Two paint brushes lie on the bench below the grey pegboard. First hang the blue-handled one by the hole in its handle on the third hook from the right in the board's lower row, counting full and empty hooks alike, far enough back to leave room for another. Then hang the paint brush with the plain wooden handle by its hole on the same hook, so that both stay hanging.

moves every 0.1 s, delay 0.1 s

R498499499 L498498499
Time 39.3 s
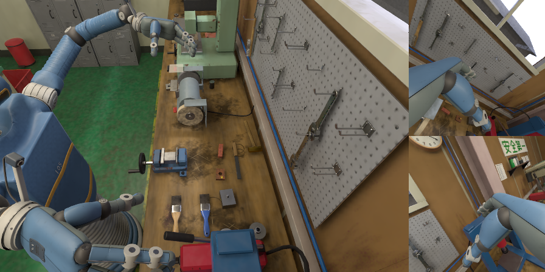C548 R469623298584541536549471418154t526483696i537667699m507668700r478668694e339647217 L465630497535533412408495462154t526517696i537333699m507332700r478331694e316653576

Ri499500500m500497500
Ri496500500m500469498r500484502 L498498499
Ri493500499m501430477r500434490
Ri491500499m503413440r502406454
Rm503436432r504418417
Rm503472450r504461425
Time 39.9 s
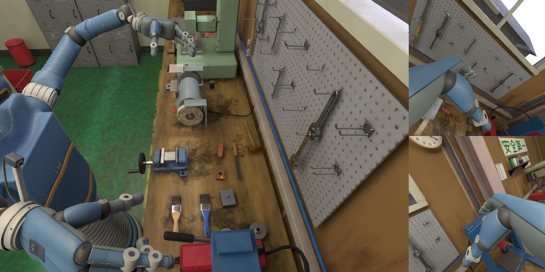C548 R469623298584541536549471418113t526482696i528667697m509576646r480572649e339647217 L465630497535533412408495462154t526517696i537333699m507332700r478331694e316653576

Rr502492458
Rm500498490
Rm500500493r500500497
Rr500500499
R499500502t500508502i500484502
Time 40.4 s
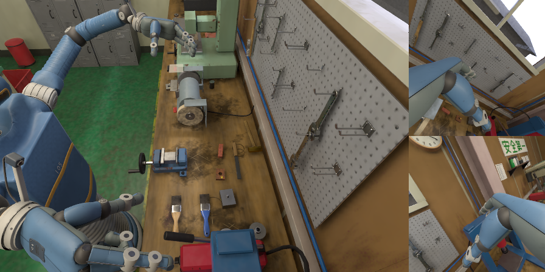C548 R469623298584541536549471418110t526482696i527667697m510570620r482564607e339647217 L465630497535533412408495462154t526517696i537333699m507332700r478331694e316653576

R500504508498499500500t500512502i500481502
R503511518496497501500t500510501i500483501
R505519530494496502500t500512500i500487500
R508527541492494503500t500510500i500487500
R509534549491494503500t500511500i500487500
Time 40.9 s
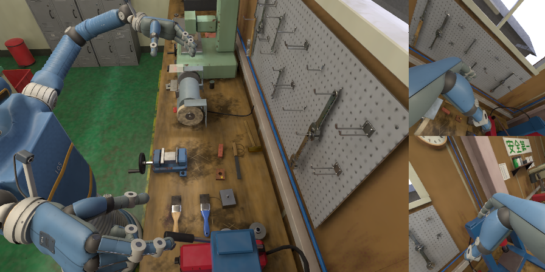C548 R471629306582545536553468421079t527500698i527641700m511570620r482564607e342643219 L465629497535533412408495462154t526517696i537333699m507332700r478331694e316653576

R510538552490493503500t500511500i500487500 L499499500
R510542553490493503500t500511500i500488500
R510543552490493503500t500511500i500488494
R510545552490493503500t500510500i501489489e540478526
R511545550490492503500t500510500i501494492e542482529
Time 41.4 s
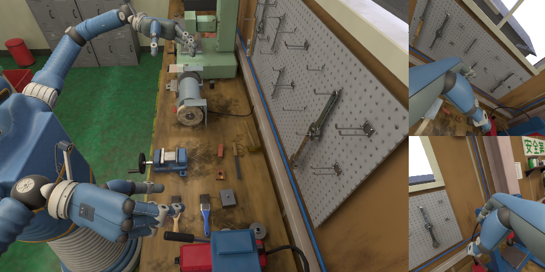C548 R476646327577553536561459432053t527516698i527620694m511570620r482564607e355632228 L466630497535533412408495462154t526517696i537333699m507332700r478331694e316653576

R511547549490492504500t500510499i501498495e543484530
R511549547490492504500t500510495e542486532
R511550545490492504500t501510489i500500499e543489533
R511552543490492504500t501505499i500496499m500500499r500500498e543493534
R512553541491493504500t500497503i500501500m500501500r500500499e544496535
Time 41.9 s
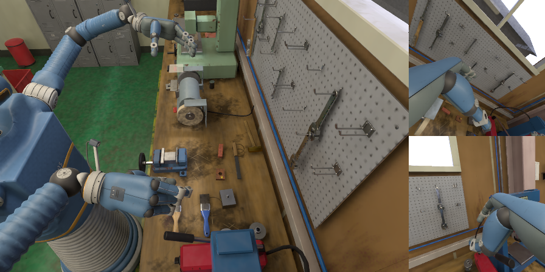C548 R480665345571562535568454444037t528531691i528617689m511570620r482564607e369626238 L466630498535533412408495462154t526517696i537333699m507332700r478331694e316653576

R512555539491493504500t500501496i500501500m500500501r500500501e543499537
R512556538491493504500t499501494m500500501r500500501e543503537
R511557536490492504500e541507537
R511558534490492504500t500501497
R511560531490492504500
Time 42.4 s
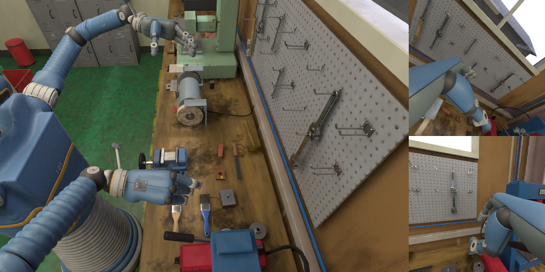C548 R485688362564570532576451457037t527531689i528618689m511570620r482564607e386626252 L466630498535533412408495462154t526517696i537333699m507332700r478331694e316653576

R512561529491493504500
R512562526491493504500e536519535
R512563524491493504500e535523534
R511564521490493504500e532525532
R511565519491493504500e530526532
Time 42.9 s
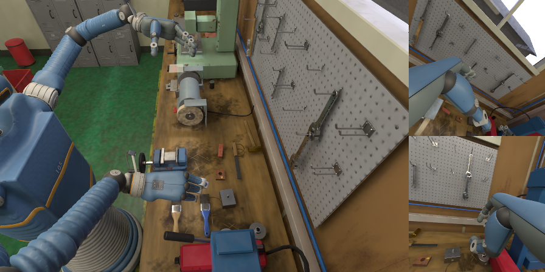C548 R491717375555579527583451474036t528532687i528618689m511570620r482564607e403633269 L466630498535533412408495462154t526517696i537333699m507332700r478331694e316653576

R510565517491493504500e528527532
R511566515491493504500e527529532
R510566512491493504500e525530532
R510567510491494505500e523530530
R509566509491494505500e521531530
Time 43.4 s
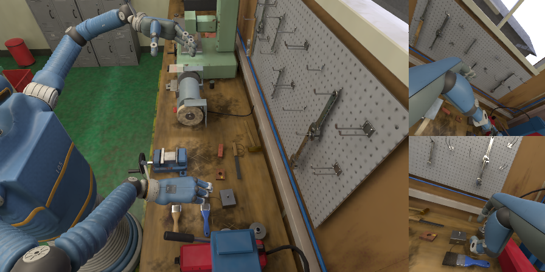C548 R495746381548585521588454489036t528532687i528618689m511570620r482564607e413643281 L466630498535533412408495462154t526517696i537333699m507332700r478331694e316653576

R509563507491494505500e518528528
R509558505491494506500e516527528
R508551503491494506500
R506540501493496506500
R504528499495498505500
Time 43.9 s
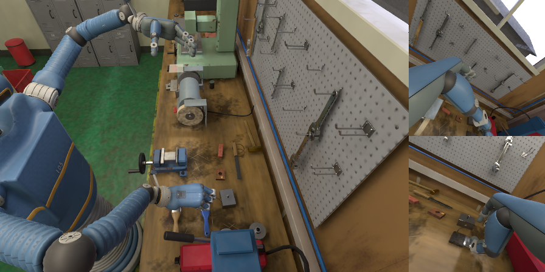C548 R498768384539591514592460501036t528532687i528618689m511570620r482564607e418651289 L466630497535533412408495462154t526517696i537333699m507332700r478331694e316653576

R502516499497499504500
hold
hold
R500498498
hold
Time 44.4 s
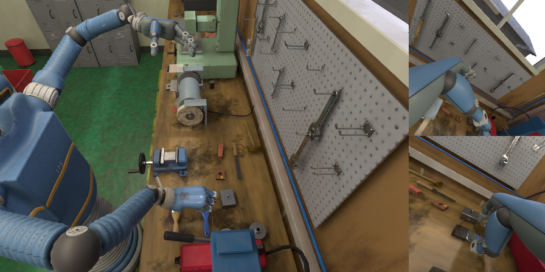C548 R499775384535593511593465504036t528532687i528618689m511570620r482564607e420653293 L465630497535533412408495462154t526517696i537333699m507332700r478331694e316653576

hold
hold
hold
R499498498
R498497498
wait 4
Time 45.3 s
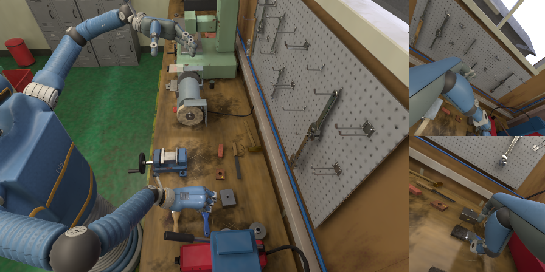C548 R499774383535593511593464504036t528532687i528618689m511570620r482564607e420652293 L465630497535533412408495462154t526517696i537333699m507332700r478331694e316653576

R501501499499500502500
R502503499498500506500
R504507499496500512500
R505510499495500517500
R505513499493501520500e503482535
R505514501493501520500e503484541
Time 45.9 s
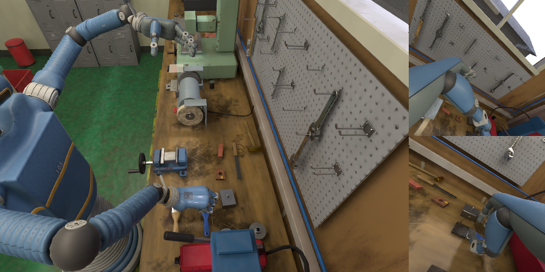C548 R499777383525597508597475505036t528532687i528618689m511570620r482564607e420649297 L466630497535533412408495462154t526517696i537333699m507332700r478331694e316653576

R504515501494500518500
R504515501495500514500
R502513501
R500512500
R498509499500500500500
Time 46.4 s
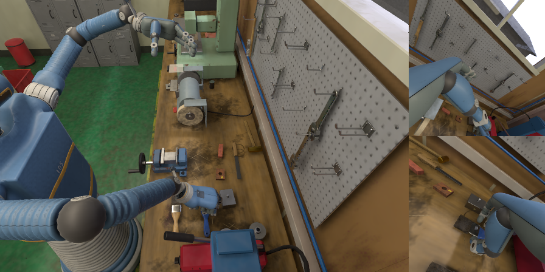C548 R500784383500600500600500506036t528532687i528618689m511570620r482564607e421644310 L466630498535533412408495462154t526517696i537333699m507332700r478331694e316653576

R499506498
R499503498
hold
hold
R499503499t500499500
R499506499t500502497i501497493
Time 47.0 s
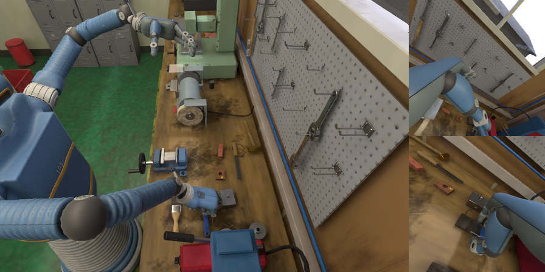C548 R500787383500600500600500506035t528532687i528617689m511570620r482564607e421646311 L465630498535533412408495462154t526517696i537333699m507332700r478331694e316653576

R498509498t501505491i501496491
R498511498i502496491
R499510498t501504493i501496496
R498506499t501503497i501495498
Rt501501502i500499500
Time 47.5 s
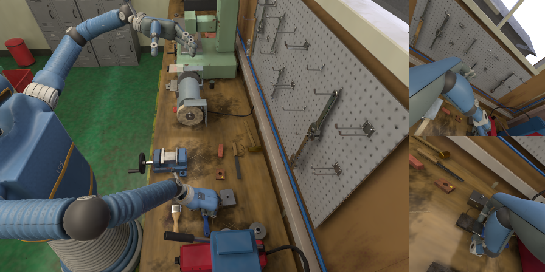C548 R500790383499600500600501506028t529538677i530612679m511570620r482564607e422647312 L466630497535533412408495462154t526517696i537333699m507332700r478331694e316653576

R497504499t500504503i500495499m500500497r500500498
Rt500511501i501490497m500499495r500500495
R498504498t501515499i502485495m500499495
Rm500500495r500500495
Rt503515494i503485495m500500495r500500495
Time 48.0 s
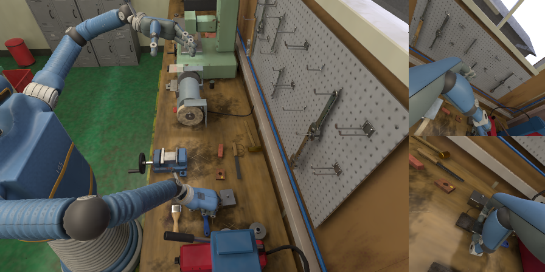C548 R500790384499600500600501506024t528539679i531610678m511569615r482564602e422648312 L465630498535533412408495462154t526517696i537333699m507332700r478331694e316653576

Rm500500495
Rm500500495r500501496
R498500498i502486496m500500495r500501496
R498495498m501500495r500501496
R498487498500500498500m501500495r500501496
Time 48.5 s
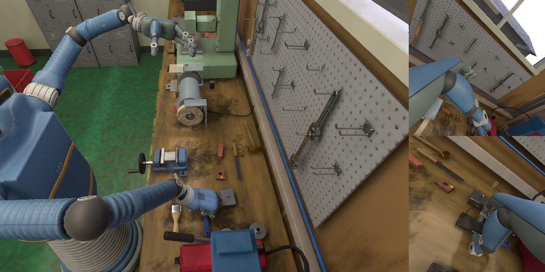C548 R500790383499600500600501506025t529539677i531609677m511570608r482565596e422648312 L466630497535533412408495462154t526517696i537333699m507332700r478331694e316653576

R497477498501500496500
R496467498503500491500m500501497r500502497
R495462497505500486500e495494474
R494461497506500482500m500502498r499502498e496502468
R493463497507500480500
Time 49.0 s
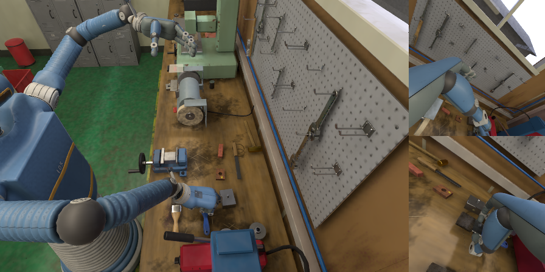C548 R500780383511599503599489505025t529539677i531609678m511571602r482568591e420644303 L465630498535533412408495462154t526517696i537333699m507332700r478331694e316653576

R494469498507499481500
R495475499506499485500
R497484499504499490500
hold
R499496499
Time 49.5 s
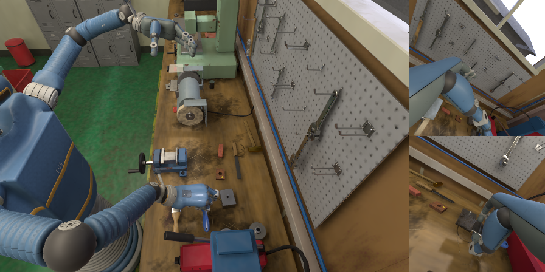C548 R500769383533594511594467504026t529539677i531609678m512572601r481569590e418646294 L465630497535533412408495462154t526517696i537333699m507332700r478331694e316653576

hold
hold
hold
R499492499499499499500
R498485500498498498500
R499472501497495496500
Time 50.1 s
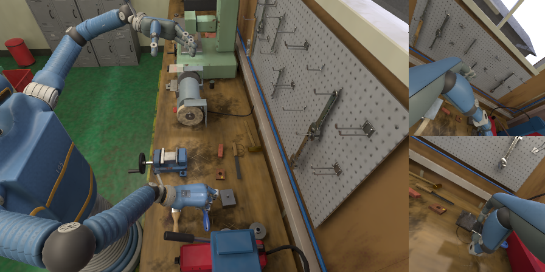C548 R500768383534593511594465505026t529539677i531609678m512572601r481569590e418646293 L466630497535533412408495462154t526517696i537333699m507332700r478331694e316653576

R499461503496492495500
R500450506494490493500e490472499
R502444509494489493500
R503442512493489493500
R505441514493489493500
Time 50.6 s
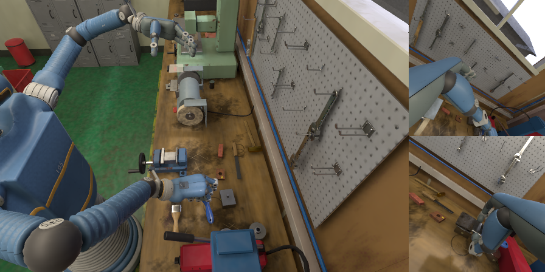C548 R500751386541591509589458518026t529539677i531609678m512572601r481569590e414636292 L465630497535533412408495462154t526517696i537333699m507332700r478331694e316653576

R507441517493489494500
R508442519493489494500e486466512
R509443521493489494500e486468514
R510443522493488494500
R511443523493488494500
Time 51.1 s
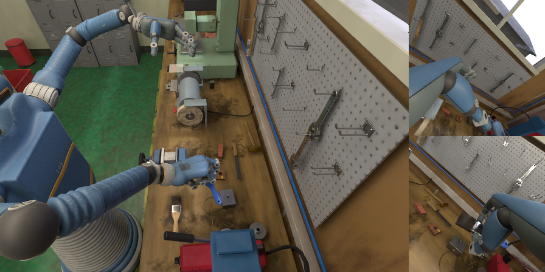C548 R504728393547588507581454536026t529539677i531609678m512572601r481569590e408620294 L466630498535533412408495462154t526517696i537333699m507332700r478331694e316653576

R512444525493488494500
R513445526493488494500
R514446527493488494500
R516447527493488495500e489478530
R517448527493489495500
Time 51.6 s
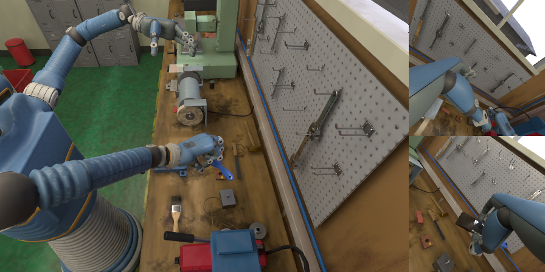C548 R511705405552585506568454557026t529539677i531609678m512572601r481569590e399604305 L466630498535533412408495462154t526517696i537333699m507332700r478331694e316653576

R519448528493489495500
R519449529493488495500
R521450529493488495500
R523451529493488496500
R525452529493489496500
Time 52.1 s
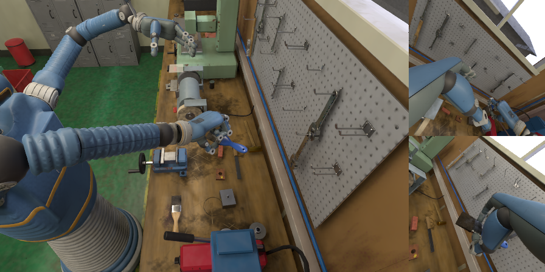C548 R519687416555583506557458571026t529539677i531609678m512572601r481569590e393596318 L466630498535533412408495462154t526517696i537333699m507332700r478331694e316653576

R528453529492489496500
R530455528492489495500
R533457527492489495500
R536462525493490495500
R538466522495492496500
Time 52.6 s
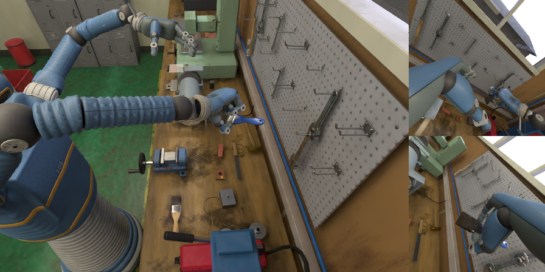C548 R533668429557582505541467585026t529539677i531609678m512572601r481569590e391597345 L465630498535533412408495462154t526517696i537333699m507332700r478331694e316652576

R537473517497495497500
R534480512499498497500
R526487507
R518493503
R509496500
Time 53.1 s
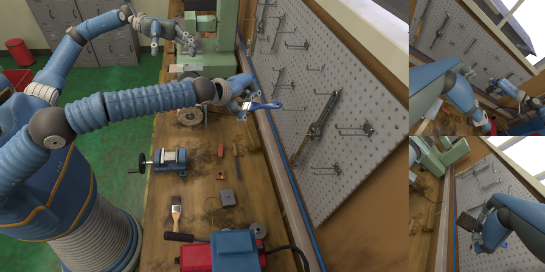C548 R546660435557582505536470588026t529539677i531609678m512572601r481569590e399610355 L466630498535533412408495462154t526517696i537333699m507332700r478331694e316652576

hold
hold
hold
hold
hold
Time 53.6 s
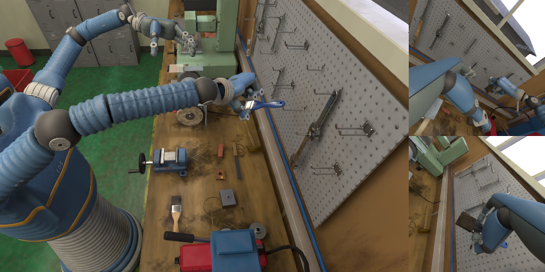C548 R548659435559581505536468588026t529539677i531609678m512572601r481569590e401613356 L465630498535533412408495462154t526517696i537333699m507332700r478331694e316653576

R499501497500500499500
R500502497
R500503497
R500504497
R500504497500499500500
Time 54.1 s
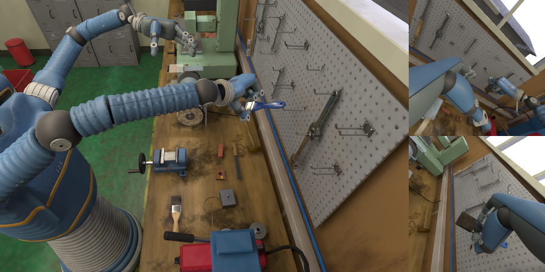C548 R549661435559580505536468588026t529539677i531609678m512572601r481569590e402613356 L466630497535533412408495462154t526517696i537333699m507332700r478331694e316652576

R500504497
R501504497
R501505498
R501506498
R501507498
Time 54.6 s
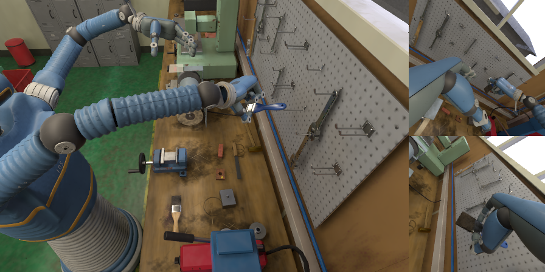C548 R551664435559581505535468588026t529539677i531609678m512572601r481569590e403616355 L466630497535533412408495462154t526517696i537333699m507332700r478331694e316653576

R501507497
R501507497500500499500
R500507496500500498500
R499506496
R498503497500500498500
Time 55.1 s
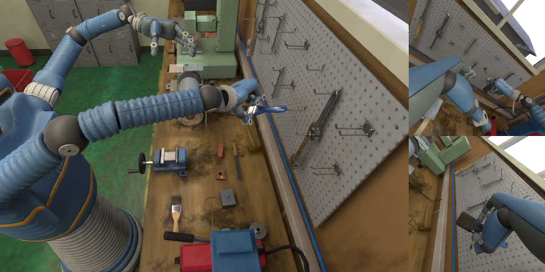C548 R552667435560580505535468588026t529539677i531609678m512572601r481569590e404617355 L466630498535533412408495462154t526517696i537333699m507332700r478331694e316653576

R498500497
hold
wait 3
R497498496
R496499496
hold
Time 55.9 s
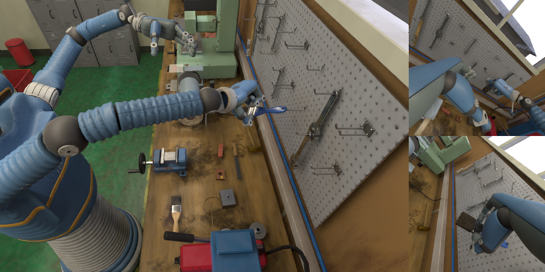C548 R552667435561579505534468588026t529539677i531609678m512572601r481569590e404617354 L466630498535533412408495462154t526517696i537333699m507332700r478331694e316653576

R496499496
hold
R497498497500500500500
hold
hold
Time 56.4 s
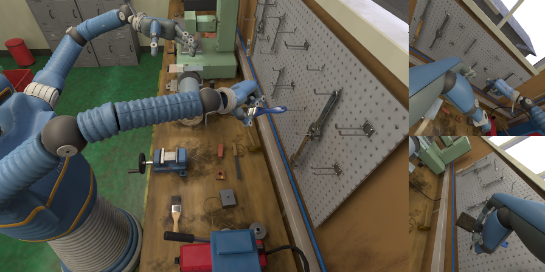C548 R552668434561579505534468589026t529539677i531609678m512572601r481569590e404616354 L466630497535533412408495462154t526517696i537333699m507332700r478331694e316653576

R498501496500499498500
R499504495499498496500
R500508493498497493500
R502511491497496490500
R503515490497494487500
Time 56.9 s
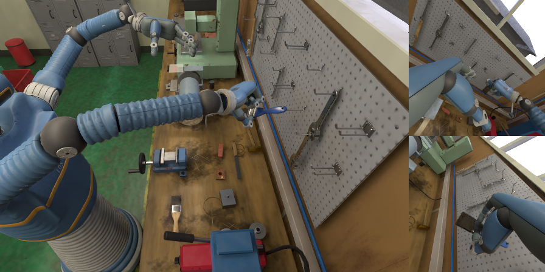C548 R552669434563577505531468590026t529539677i531609678m512572601r481569590e405616352 L466630498535533412408495462154t526517696i537333699m507332700r478331694e316653576

R505517488496493485500
R507519488495492484500
R509520488494492483500
R510519488494492482500
R511518488494492482500
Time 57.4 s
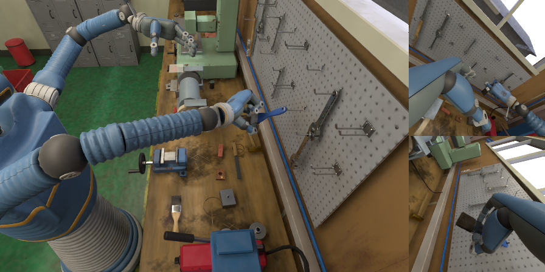C548 R556675430578563506517470594026t528539677i531609678m512572601r481569590e410619337 L466630497535533412408495462154t526517696i537333699m507332700r478331694e316653576

R512517488493493482500
R514517488493493482500
R516516488493493482500
R518515488493494481500
R520513488492494481500
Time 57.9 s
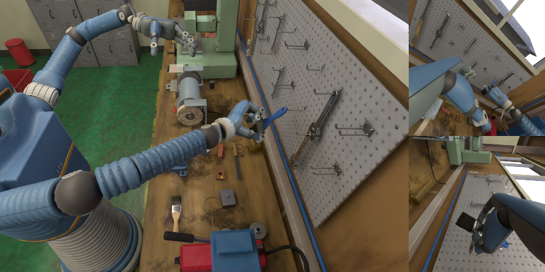C548 R563680426590542508502478598026t529539677i531609678m512572601r481569590e419636321 L465630498535533412408495462154t526517696i537333699m507332700r478331694e316653576

R521512488492495481500
R521509488492496482500
R521507488493497483500
R522504490494498486500
R523503492495498489500
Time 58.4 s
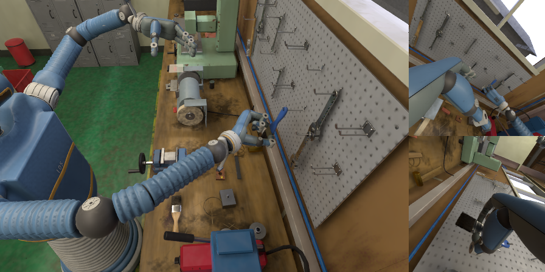C548 R573684422598518510491493599026t529539677i531609678m512572601r481569590e425662316 L466630497535533412408495462154t526517696i537333699m507332700r478331694e316653576

R524501495497499492500
R522501497498500494500
R517500497
R510500498
R503499498
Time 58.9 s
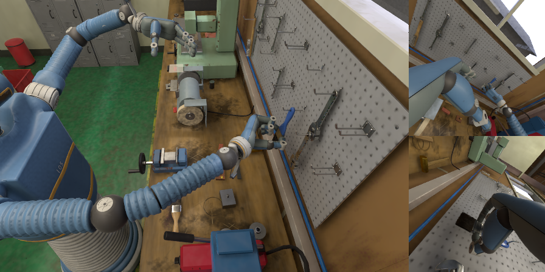C548 R584685420599510511489498599026t529539677i531609678m512572601r481569590e426672328 L466630498535533412408495462154t526517696i537333699m507332700r478331694e316653576

R499498498500500499500
Rt504515496
hold
hold
hold
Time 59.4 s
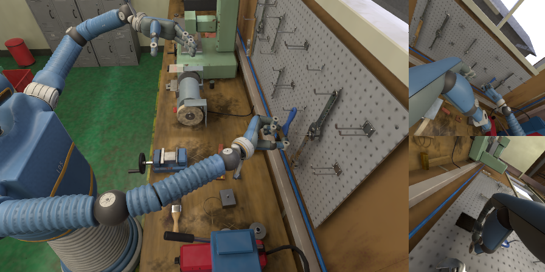C548 R585685420599509512489498599026t529539677i531609678m512572601r481569590e426673330 L465630497535533412408495462154t526517696i537333699m507332700r478331694e316653576

R495499498t502508498i501493498
Rt499500500i500499500
Rt499497502i500501500
Rt499496506i500502501
Rt499494509i499503504
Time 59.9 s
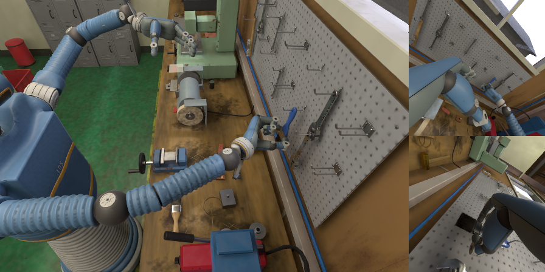C548 R585685420599509511489498599029t528536678i531611678m512572601r481569590e426673330 L465630497535533412408495462154t526517696i537333699m507332700r478331694e316653576

Rt500492512i498507511m500499505r500498504
Rt496496505m500498511r501497509
Rt498499501i498503505m499497512r501497512
Rm499499511r501498510
Rm499500508r500499507
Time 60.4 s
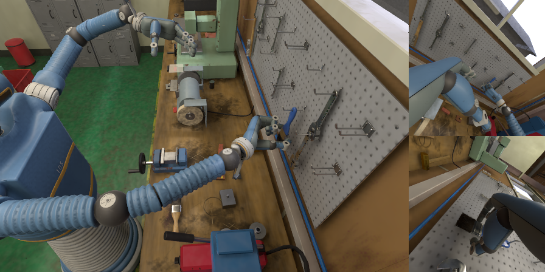C548 R585685420599509511489498599037t525530688i528618689m511569612r482565600e426673330 L465630498535533412408495462154t526517696i537333699m507332700r478331694e316653576

R495496499t502503498r500500504
Rt502501499m500501503r500500503
hold
R495496498
hold
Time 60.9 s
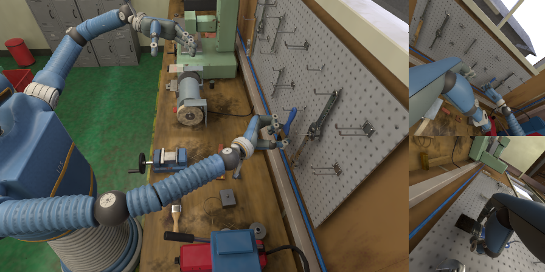C548 R585685421599509511489498599036t527532687i528618689m511570619r482565606e426673330 L466630498535533412408495462154t526517696i537333699m507332700r478331694e316653576

hold
hold
R490497497
R483498497
R472499495
R463501493501501500500
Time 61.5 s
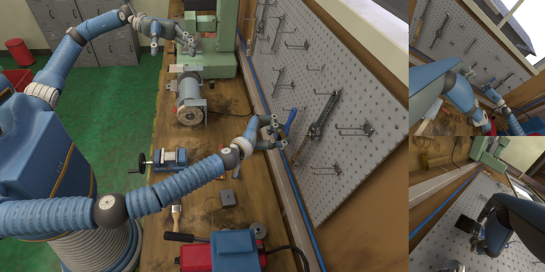C548 R583685420599509511489498599036t528532687i528618689m511570619r482565606e426672326 L466630498535533412408495462154t526517696i537333699m507332700r478331694e316653576

R455503491503501502500
R449507489506503504500e495487454
R444509488509504507500e492483455
R440514486512506510500e491484458
R437516484515508512500
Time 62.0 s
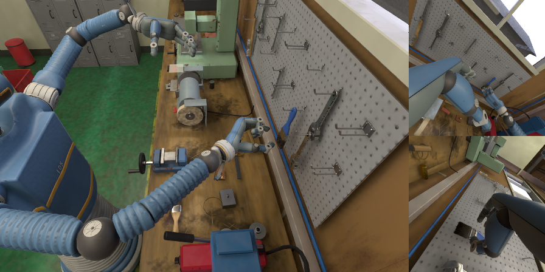C548 R566687417599511507493493600036t528532687i528618689m511570619r482565606e424666303 L465630497535533412408495462154t526517696i537333699m507332700r478331694e315653576

R437519482516509513500
R437521481517510514500e491505467
R438522481517511514500e492510472
R439524481517511515500e492514474
R440525480517511514500e493518478
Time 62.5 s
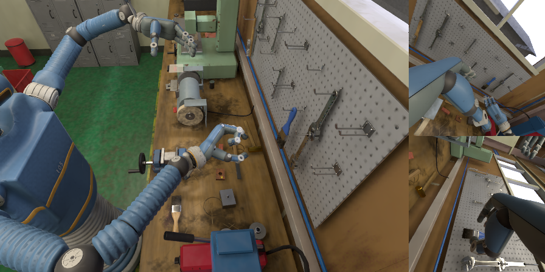C548 R538697409596528499511468594036t528532687i528618689m511570619r482565606e418666282 L465630497535533412408495462154t526517696i537333699m507332700r478331694e316653576

R441526480517511514500e493523479
R441527479517512514500e493526480
R442528479517512514500e494527485
R443529479517512514500e493527485
R444532478516512514500e493530487
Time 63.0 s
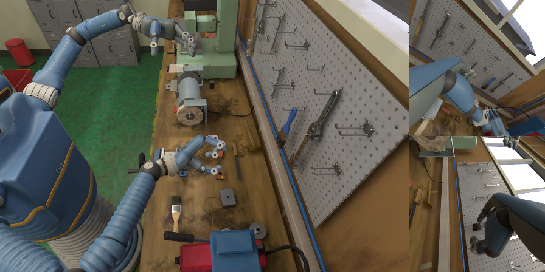C548 R516707402589545495530451582036t528532687i528618689m511570619r482565606e415673274 L465630497535533412408495462154t526517696i537333699m507332700r478331694e316652576

R446533479516512514500
R447535478516512515500
R448537479516512515500e493531493
R450538478516512515500e492532494
R451541479516512515500e491535494
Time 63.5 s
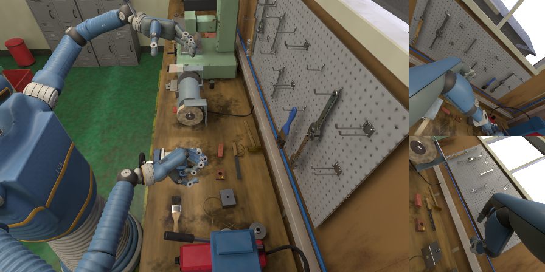C548 R491723393577564495553441560036t528532687i528618689m511570619r482565606e409688265 L465630497535533412408495462154t526517696i537333699m507332700r478331694e316653576

R453543479516513515500e490537494
R455546480516513515500e489538495
R457549481516512515500e487537495
R461552482515512515500e486538495
R466555483515512515500e484538495
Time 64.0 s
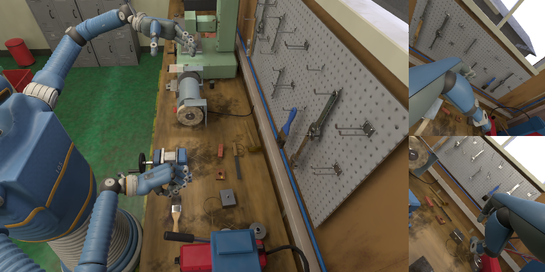C548 R473740386563577501571441538036t528532687i528618689m511570619r482565606e405700262 L465630497535533412408495462154t526517696i537333699m507332700r478331694e316653576

R473557485515512516500e484537497
R479557488515512517500e485533498
R487553491513512517500e488529501
R494545494511510516500
R499533497508508513500
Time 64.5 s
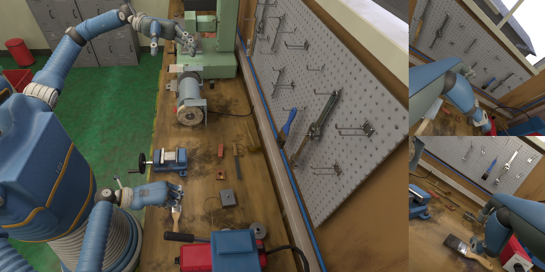C548 R461764381546588510587453513036t528532687i528618689m511570619r482565606e397714259 L465630497535533412408495462154t526517696i537333699m507332700r478331694e316653576

R500522499505505510500
R500510499502503506500
hold
hold
R499499499
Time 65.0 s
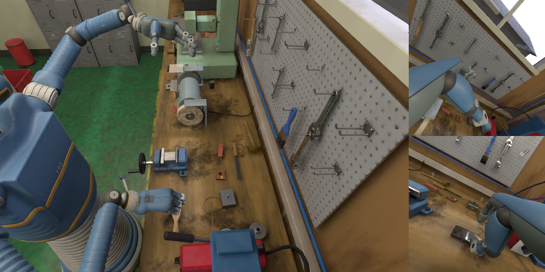C548 R461774381535593514593465503036t528532687i528618689m511570619r482565606e396717260 L466630497535533412408495462154t526517696i537333699m507332700r478331694e316653576

hold
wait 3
R501500500
hold
R501500500
hold
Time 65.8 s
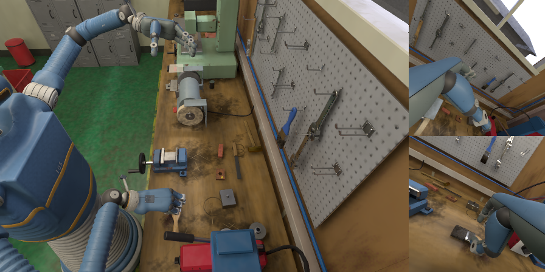C548 R461774381535593513594465503036t528532687i528618689m511570619r482565606e397717260 L465630497535533412408495462154t526517696i537333699m507332700r478331694e316653576

R500499499
hold
hold
R500500499499500503500
R501503500498500506500
R503506501496500512500e512492512
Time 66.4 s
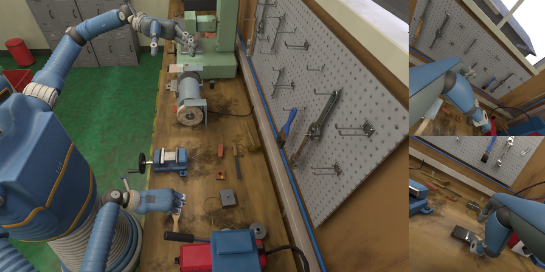C548 R462775381532594513594467503036t528532687i528618689m511570619r482565606e397717261 L465630497535533412408495462154t526517696i537333699m507332700r478331694e316653576

R505510501494500516500e516490516
R506513501492500519500e520488521
R505516501492500520500e521487524
R504516501493500518500e518491523
R503516501494500514500
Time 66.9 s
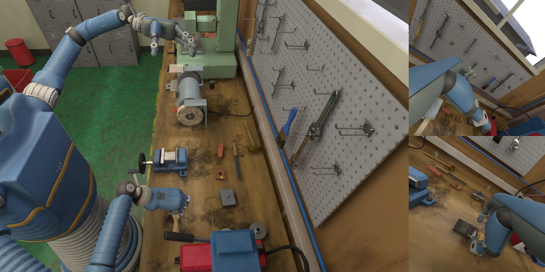C548 R463781381510599504599490505036t528532687i528618689m511570619r482565606e403713266 L466630498535533412408495462154t526517696i537333699m507332700r478331694e316653576

R501514500496500508500
R500513499498500504500
R499510499
R499507498
R499503499
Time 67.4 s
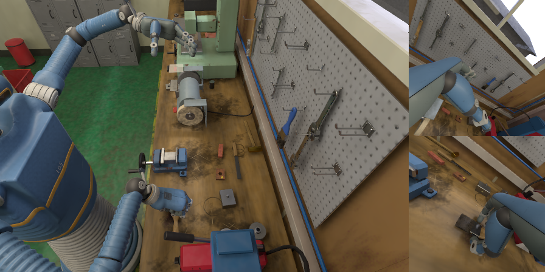C548 R463787381499600499600501505036t528532687i528618689m511570619r482565606e406712271 L465630497535533412408495462154t526517696i537333699m507332700r478331694e316653576

hold
hold
R499504499
R499507499t501503497i502496493
R499510499t502506491i502496491
R499512499i502496491
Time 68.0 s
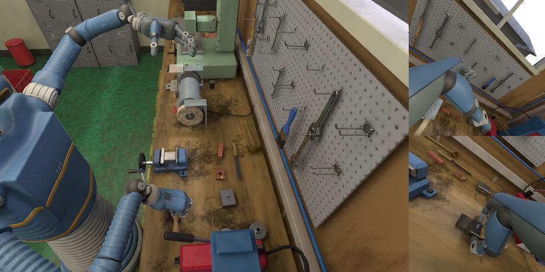C548 R463787381499600500600501505035t527532686i528616687m511570619r482565606e406712271 L465630497535533412408495462154t526517696i537333699m507332700r478331694e316653576

R499510499t502503493i501496496e497510502
R499507499t501502497i501495498e498508502
Rt500500504i500497500
Rt500508503i501493499m500500496r500501496
Rt500515501i501488497m500499495r500500495
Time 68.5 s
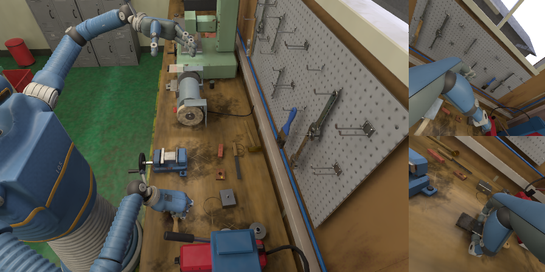C548 R463790382500600500600500505027t529537678i530611678m511570619r482565606e405714271 L465630497535533412408495462154t526517696i537333699m507332700r478331694e316653576

Rt501515499i502486495m500499495r500500495
Rt502515496i503484494m500500495r500500495
Rt503515493m500500495r500500495
Rm500500495r500501495
Rm500500495r500501496
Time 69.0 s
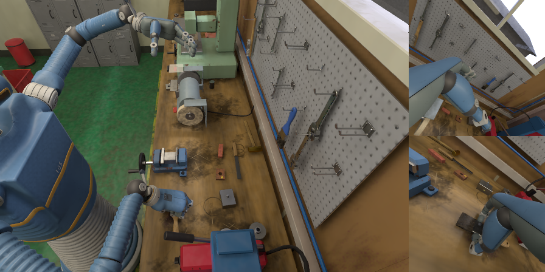C548 R462790382498600500600502505025t529539678i531609678m511570612r482565599e406714271 L465630497535533412408495462154t526517696i537333699m507332700r478331694e316652576

R499501498i502486496m501500495r500501496
R499496498m501500495r500501496
R499488498500500498500m500501496r500501496
R498477497502500496500
R497467498504499491500m500502497r499502498e496494490
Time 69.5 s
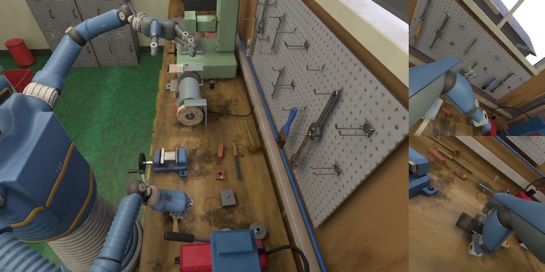C548 R463789381500600500600500505025t529539676i531609677m511570603r482567591e405713271 L466630498535533412408495462154t526517696i537333699m507332700r478331694e316653576

R495461498506499486500e491498484
R494461498507499482500e488502482
R494463497508499480500e486504481
R495467497507499481500e487505483
R496475498506499485500
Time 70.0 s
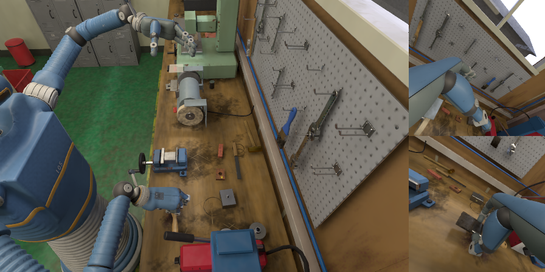C548 R462776381519598508598481505025t530539676i531609677m511572601r481569590e401713264 L465630497535533412408495462154t526517696i537333699m507332700r478331694e316653576

R496483499504499490500
hold
hold
hold
hold
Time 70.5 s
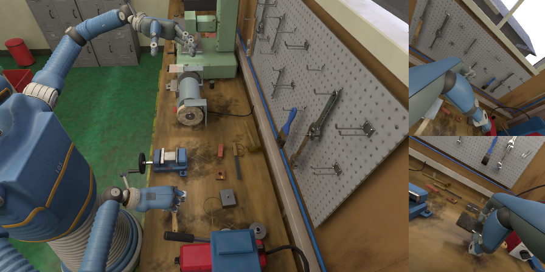C548 R462769381533594513594466505025t530539676i531609677m511572601r481569590e398714260 L466630498535533412408495462154t526517696i537333699m507332700r478331694e316653576

Re504495502
Re508485503
Re513474503
R499498499e515468504
Re516465505
Re516464507
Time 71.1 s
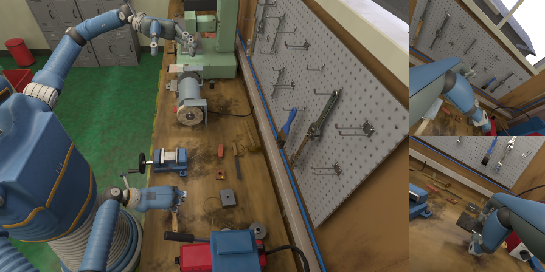C548 R462769381533593513594466505025t530539676i531609677m511572601r481569590e402705260 L465630497535533412408495462154t526517696i537333699m507332700r478331694e316653576

Re515465507
Re515464509
Re514465510
Re514463511
Re514462514
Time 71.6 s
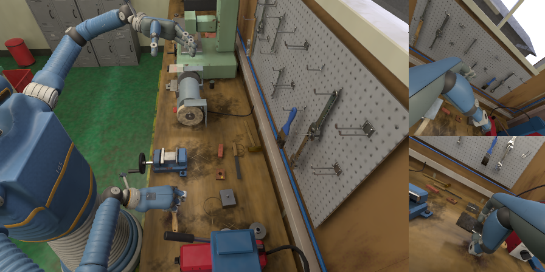C548 R462769381533593514594466505025t530539676i531609677m511572601r481569590e406694262 L466630497535533412408495462154t526517696i537333699m507332700r478331694e316653576

Re513462513
Re513461516
Re512463518
Re511462518
Re511461521
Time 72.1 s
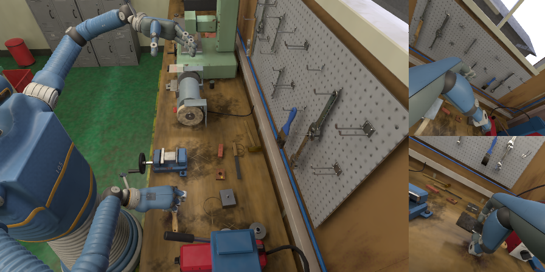C548 R462769381533593514594466505025t530539676i531609677m511572601r481569590e412676268 L466630497535533412408495462154t526517696i537333699m507332700r478331694e316653576

Re510462522
Re510461525
Re509462526
Re508461528
Re507462530
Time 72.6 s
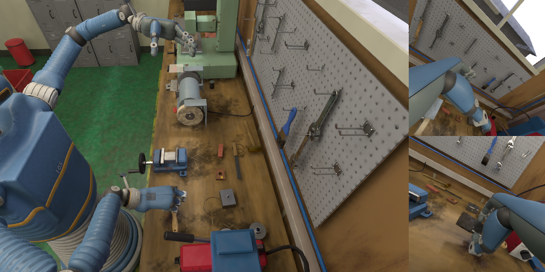C548 R462769381533593514594466505025t530539676i531609677m511572601r481569590e415661276 L466630497535533412408495462154t526517696i537333699m507332700r478331694e316652576

Re506463531
Re505464532
Re504464534
Re503465536
Re501465538
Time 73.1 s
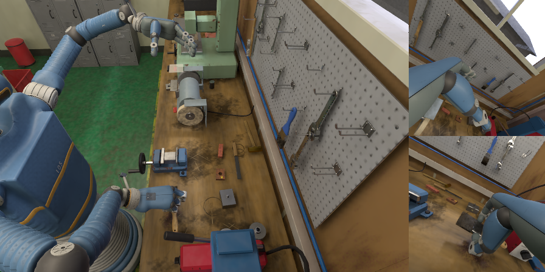C548 R462769381533593514594466505025t530539676i531609677m511572601r481569590e416650284 L466630497535533412408495462154t526517696i537333699m507332700r478331694e316652576

Re500466539
Re499467541
R499498498e498468542
Re497469544
Re496471546
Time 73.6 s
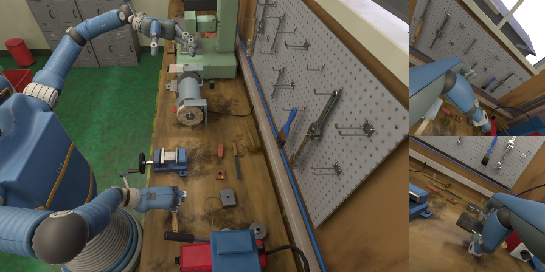C548 R462769382533593514594466505025t530539676i531609677m511572601r481569590e416636298 L466630497535533412408495462154t526517696i537333699m507332700r478331694e316653576

Re495473547
Re493474549
Re492476548
R499494499498500500500e490478542
R499488499498499498500e491480527
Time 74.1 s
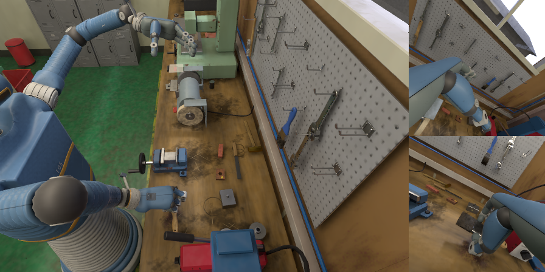C548 R462769381533593514594466505025t530539676i531609677m511572601r481569590e414625315 L466630497535533412408495462154t526517696i537333699m507332700r478331694e316653576

R500476500496497497500e487477517
R501463502495494495500e482469509
R505450506494491493500e475460507
R509441510493490493500e468454506
R514437514493489492500e464453506
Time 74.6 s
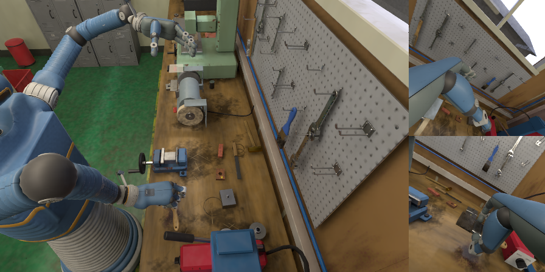C548 R464757383538592511591461513025t530539676i531609677m511572601r481569590e405610322 L466630497535533412408495462154t526517696i537333699m507332700r478331694e316652576

R518436517493489493500e462455506
R522437519493489493500e463460507
R525439521492489493500e466465508
R527440523492489493500e469470509
R529442525492489493500e472475511
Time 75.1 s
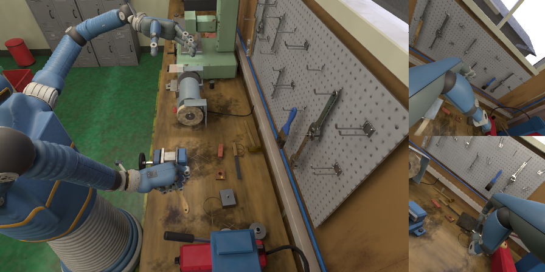C548 R471735389544589508585456530025t530539676i531609677m511572601r481569590e392595324 L465630498535533412408495462154t526517696i537333699m507332700r478331694e316652576

R530442526493489493500e475480511
R532444527493489493500
R533445527493489493500
R535447528493488494500
R536448528493488494500
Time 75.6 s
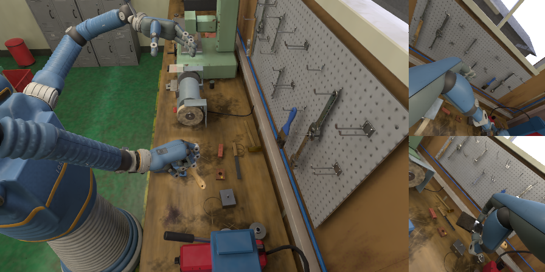C548 R485712400550587505575454548025t530539676i531609677m511572601r481569590e380584328 L466630498535533412408495462154t526517696i537333699m507332700r478331694e316652576

R538449528492488494500
R539450528492489494500
R540451529492489494500
R541453529493489494500
R543454529493488494500
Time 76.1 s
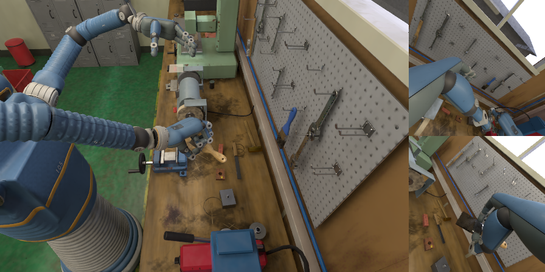C548 R503691413554584502562458567025t530539676i531609677m511572601r481569590e376582335 L466630497535533412408495462154t526517696i537333699m507332700r478331694e316652576

R545456528493488494500
R547457527493488495500
R548458527492489495500
R549460527492489495500
R550463525493490495500
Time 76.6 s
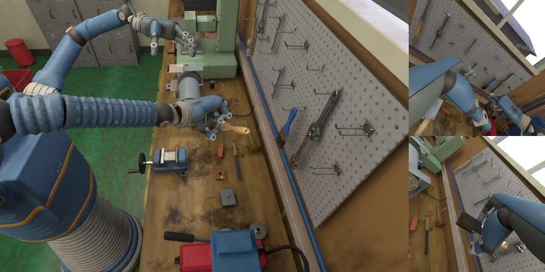C548 R522673425557582500548466581025t530539676i531609677m511572601r481569590e385590340 L466630497535533412408495462154t526517696i537333699m507332700r478331694e316652576

R550467522495491495500
R549473518497493495500
R545479514
R539485508501498496500
R528490504
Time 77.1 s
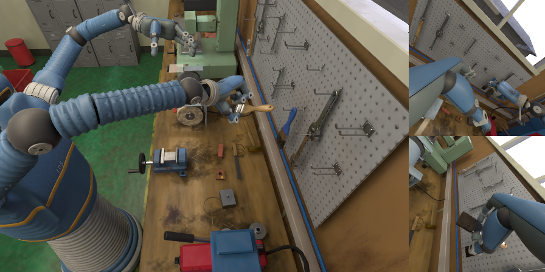C548 R540662434559581500538473588025t530539676i531609677m511572601r481569590e398604346 L466630498535533412408495462154t526517696i537333699m507332700r478331694e316652576

R517495501
R508497499
hold
hold
hold
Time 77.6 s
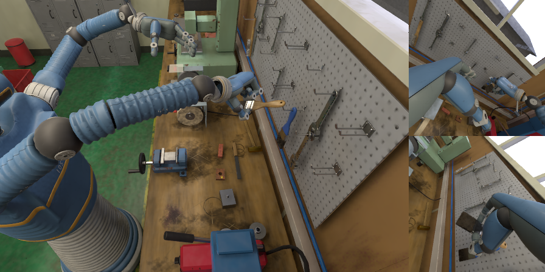C548 R548659435561579501537471588025t530539676i531609677m511572601r481569590e404613349 L465630497535533412408495462154t526517696i537333699m507332700r478331694e316653576

hold
R499502497
R499503497
R500505497
R500504498500501499500
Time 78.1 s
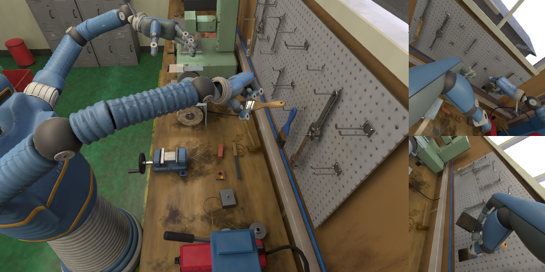C548 R549660435561579501537470588025t530539676i531609677m511572601r481569590e404613348 L466630498535533412408495462154t526517696i537333699m507332700r478331694e316653576

R500504498
R500504498
R500504498500500500500
R500505498
R501505498
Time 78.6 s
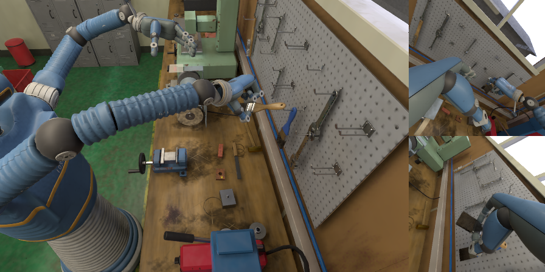C548 R550663435562579501537470588025t530539676i531609677m511572601r481569590e405615349 L465630498535533412408495462154t526517696i537333699m507332700r478331694e316653576

R502506498
R502507498
R502508498
R501507498500500498500
R500505497500499497500
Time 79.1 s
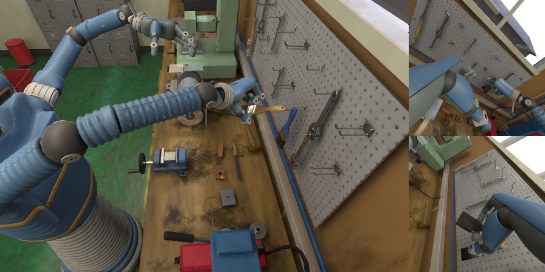C548 R551666435561579501537470588025t530539676i531609677m511572601r481569590e406617349 L466630497535533412408495462154t526517696i537333699m507332700r478331694e316653576

hold
hold
R497498498500500500500
hold
hold
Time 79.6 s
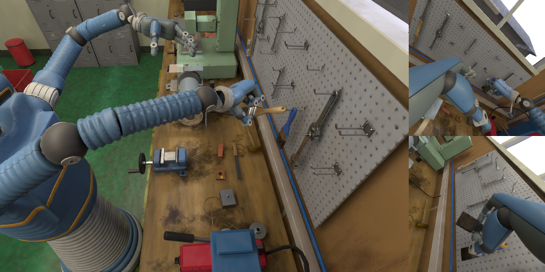C548 R552668435563577501536469588025t530539676i531609677m511572601r481569590e406617348 L465630497535533412408495462154t526517696i537333699m507332700r478331694e316653576

hold
hold
hold
R496498496
hold
hold
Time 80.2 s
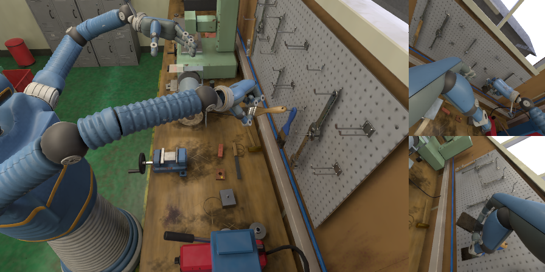C548 R552668435563578501536470588025t530539676i531609677m511572601r481569590e406617348 L466630497535533412408495462154t526517696i537333699m507332700r478331694e316653576

hold
hold
R498501497500499498500
R499504496499498496500
R500508494498497493500
R502511493498496490500
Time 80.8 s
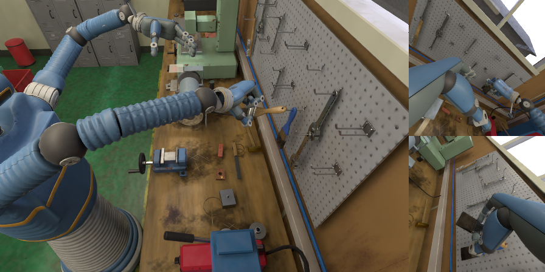C548 R552669434566575501533470589025t529539676i531609677m511572601r481569590e406616346 L466630498535533412408495462154t526517696i537333699m507332700r478331694e316653576

R504515491497495487500
R505518490496494485500
R507519489495493483500
R509519489495493482500
R511519489494493482500
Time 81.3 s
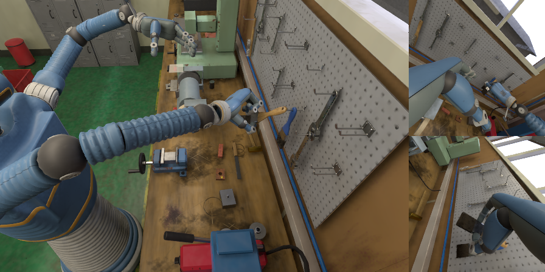C548 R556675431580560503520470593025t529539676i531609678m511572601r481569590e410619335 L466630497535533412408495462154t526517696i537333699m507332700r478331694e316653576

R512518489494493482500
R513517490493493482500
R514517490493494481500
R516516490493494481500
R518515490493495481500
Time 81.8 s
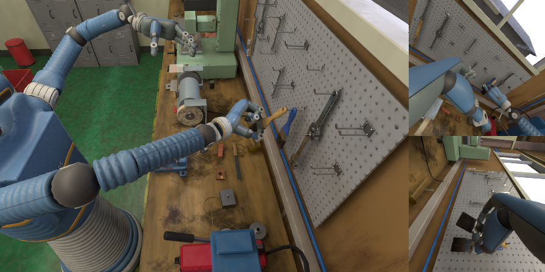C548 R564681427593537505504477597025t529539676i531609678m511572601r481569590e418634324 L465630498535533412408495462154t526517696i537333699m507332700r478331694e316653576

R519513490493495481500
R519511490492496481500
R516508490493496483500
R513505492494497485500
R511503491495498487500
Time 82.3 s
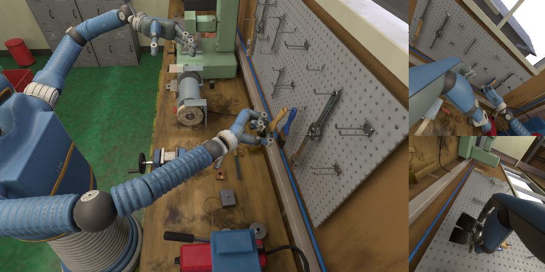C548 R572684425598517507495486599025t530539676i531609678m511572601r481569590e423652318 L466630498535533412408495462154t526517696i537333699m507332700r478331694e316653576

R509502491496498488500
R507501491496499489500e503585511
R506500491497499490500e498583518
R506501489497500489500e496573524
R503501491497500491500e494560527
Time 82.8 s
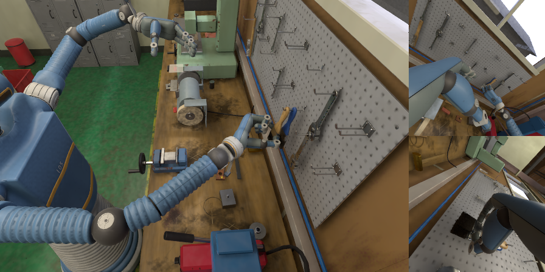C548 R578684422600503509491494599025t531539676i531609678m511572601r481569590e426678318 L466630498535533412408495462154t526517696i537333699m507332700r478331694e315653576

R503500492498501492500e494544529
R501499495e494531528
R499498497500501497500e496519524
Re498511519
hold
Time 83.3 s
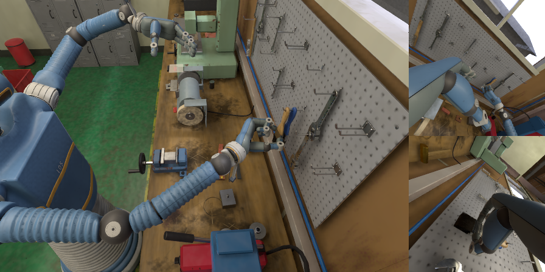C548 R580685420599496509491498600025t529539676i531609678m511572601r481569590e424694324 L465630497535533412408495462154t526517696i537333699m507332700r478331694e316653576

hold
R495498498
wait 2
R496497498
R498498499t502514496i502487496
R499498499t501506499i501494499
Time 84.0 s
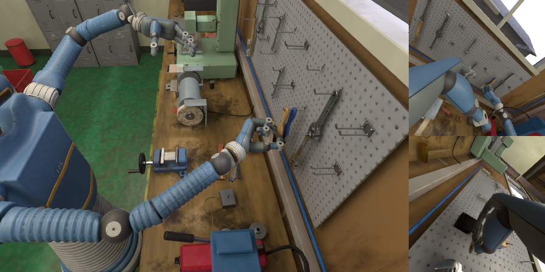C548 R580685420599495509491498600025t529539676i531609678m511572601r481569590e424695325 L465630498535533412408495462154t526517696i537333699m507332700r478331694e316653576

R498499499t500500501i500501500
Rt498494506i500502500
Rt500493507i500502501
Rt500495508i499503504
Rt497497510i497508514m500499506r500498505
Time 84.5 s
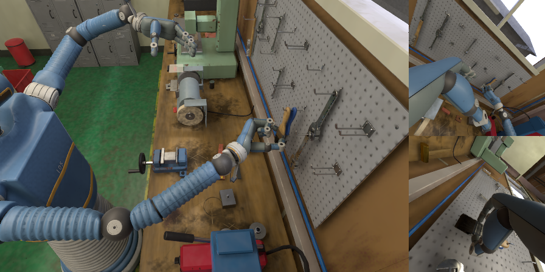C548 R582686420600496509491498600033t528533683i531611679m511572601r481569590e424696327 L466630498535533412408495462154t526517696i537333699m507332700r478331694e316653576

R491493498t499497507m500497511r501496510
R486494497t499498503i498504508m499498513r501497512
R482494497t498499501i499501502m499499511r500499509
R481495497t498496501m499501507r500500506
R481496498t501500500m500501505r500500504
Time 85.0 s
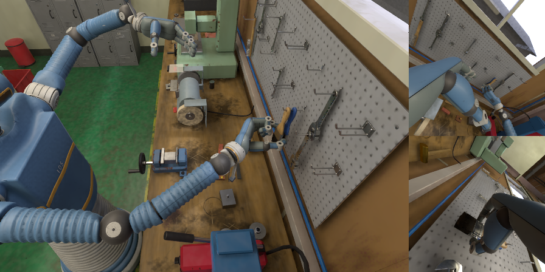C548 R580685420600495508491498600038t526530691i527619692m511569615r482565602e424694322 L465630498535533412408495462154t526517696i537333699m507332700r478331694e316653576

R480494502500499499500t502501499
R479495504t502502499e503472488
R481497500500499500500e502465488
R482498497e501463489
R482499495e501470492
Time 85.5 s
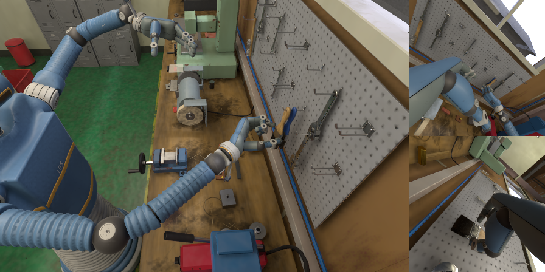C548 R575685421599493509491497600039t527530691i527620692m511570619r482565606e425683313 L466630498535533412408495462154t526517696i537333699m507332700r478331694e316653576

R479499497499500502500e500474493 Le505495498
R475499496499500503500e499466492
R469499497499500504500e496461489
R464498497499500505500e495455490
R457499496499500507500e493448492
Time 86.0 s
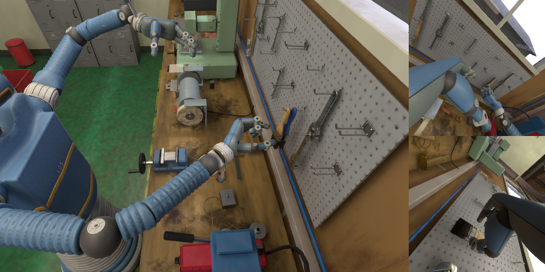C548 R568686420600496509491497600039t527530691i527620692m511570619r482565606e424667306 L466630497535533412408495462154t526517696i537333699m507332700r478331694e315653576

R452501496498500510500e489444492
R452502495498501512500
R456502495498501513500
R466502496499501511500
R477501496499500509500
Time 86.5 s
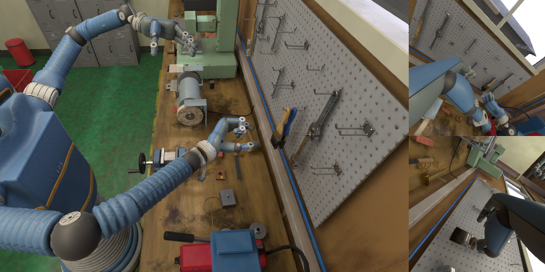C548 R549687419599507509491497600039t527530691i527620692m511570619r482565606e419644300 L465630497535533412408495462154t526517696i537333699m507332700r478331694e315652576

R487500498
hold
hold
hold
hold
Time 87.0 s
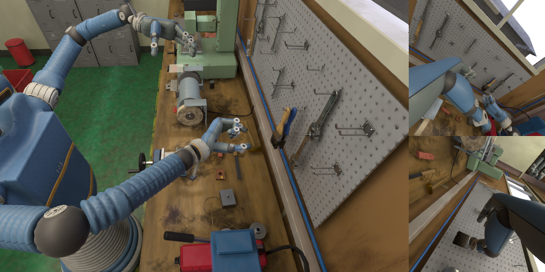C548 R544689418598515509492498600039t527530691i527620692m511570619r482565606e416636300 L466630497535533412408495462154t526517696i537333699m507332700r478331694e316652576

hold
hold
hold
R499497500
hold
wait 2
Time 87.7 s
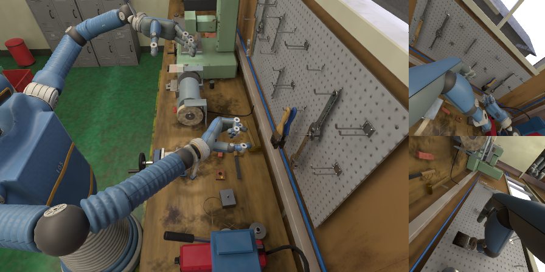C548 R544688418598515509492498600039t527530691i527620692m511570619r482565606e416635300 L466630497535533412408495462154t526517696i537333699m507332700r478331694e315652576

hold
hold
hold
hold
hold
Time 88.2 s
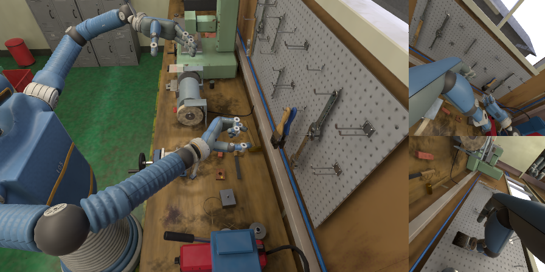C548 R544688418598515509492498600039t527530691i527620692m511570619r482565606e416635300 L465630497535533412408495462154t526517696i537333699m507332700r478331694e315652576

hold
hold
hold
hold
hold
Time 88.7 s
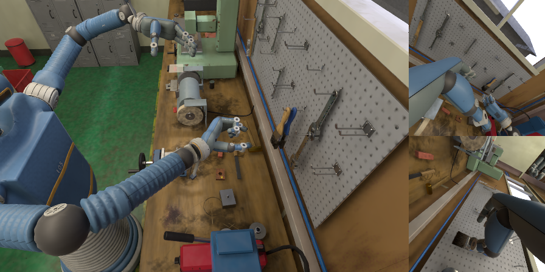C548 R544688418598515509492498600039t527530691i527620692m511570619r482565606e416635300 L466630497535533412408495462154t526517696i537333699m507332700r478331694e315652576

done
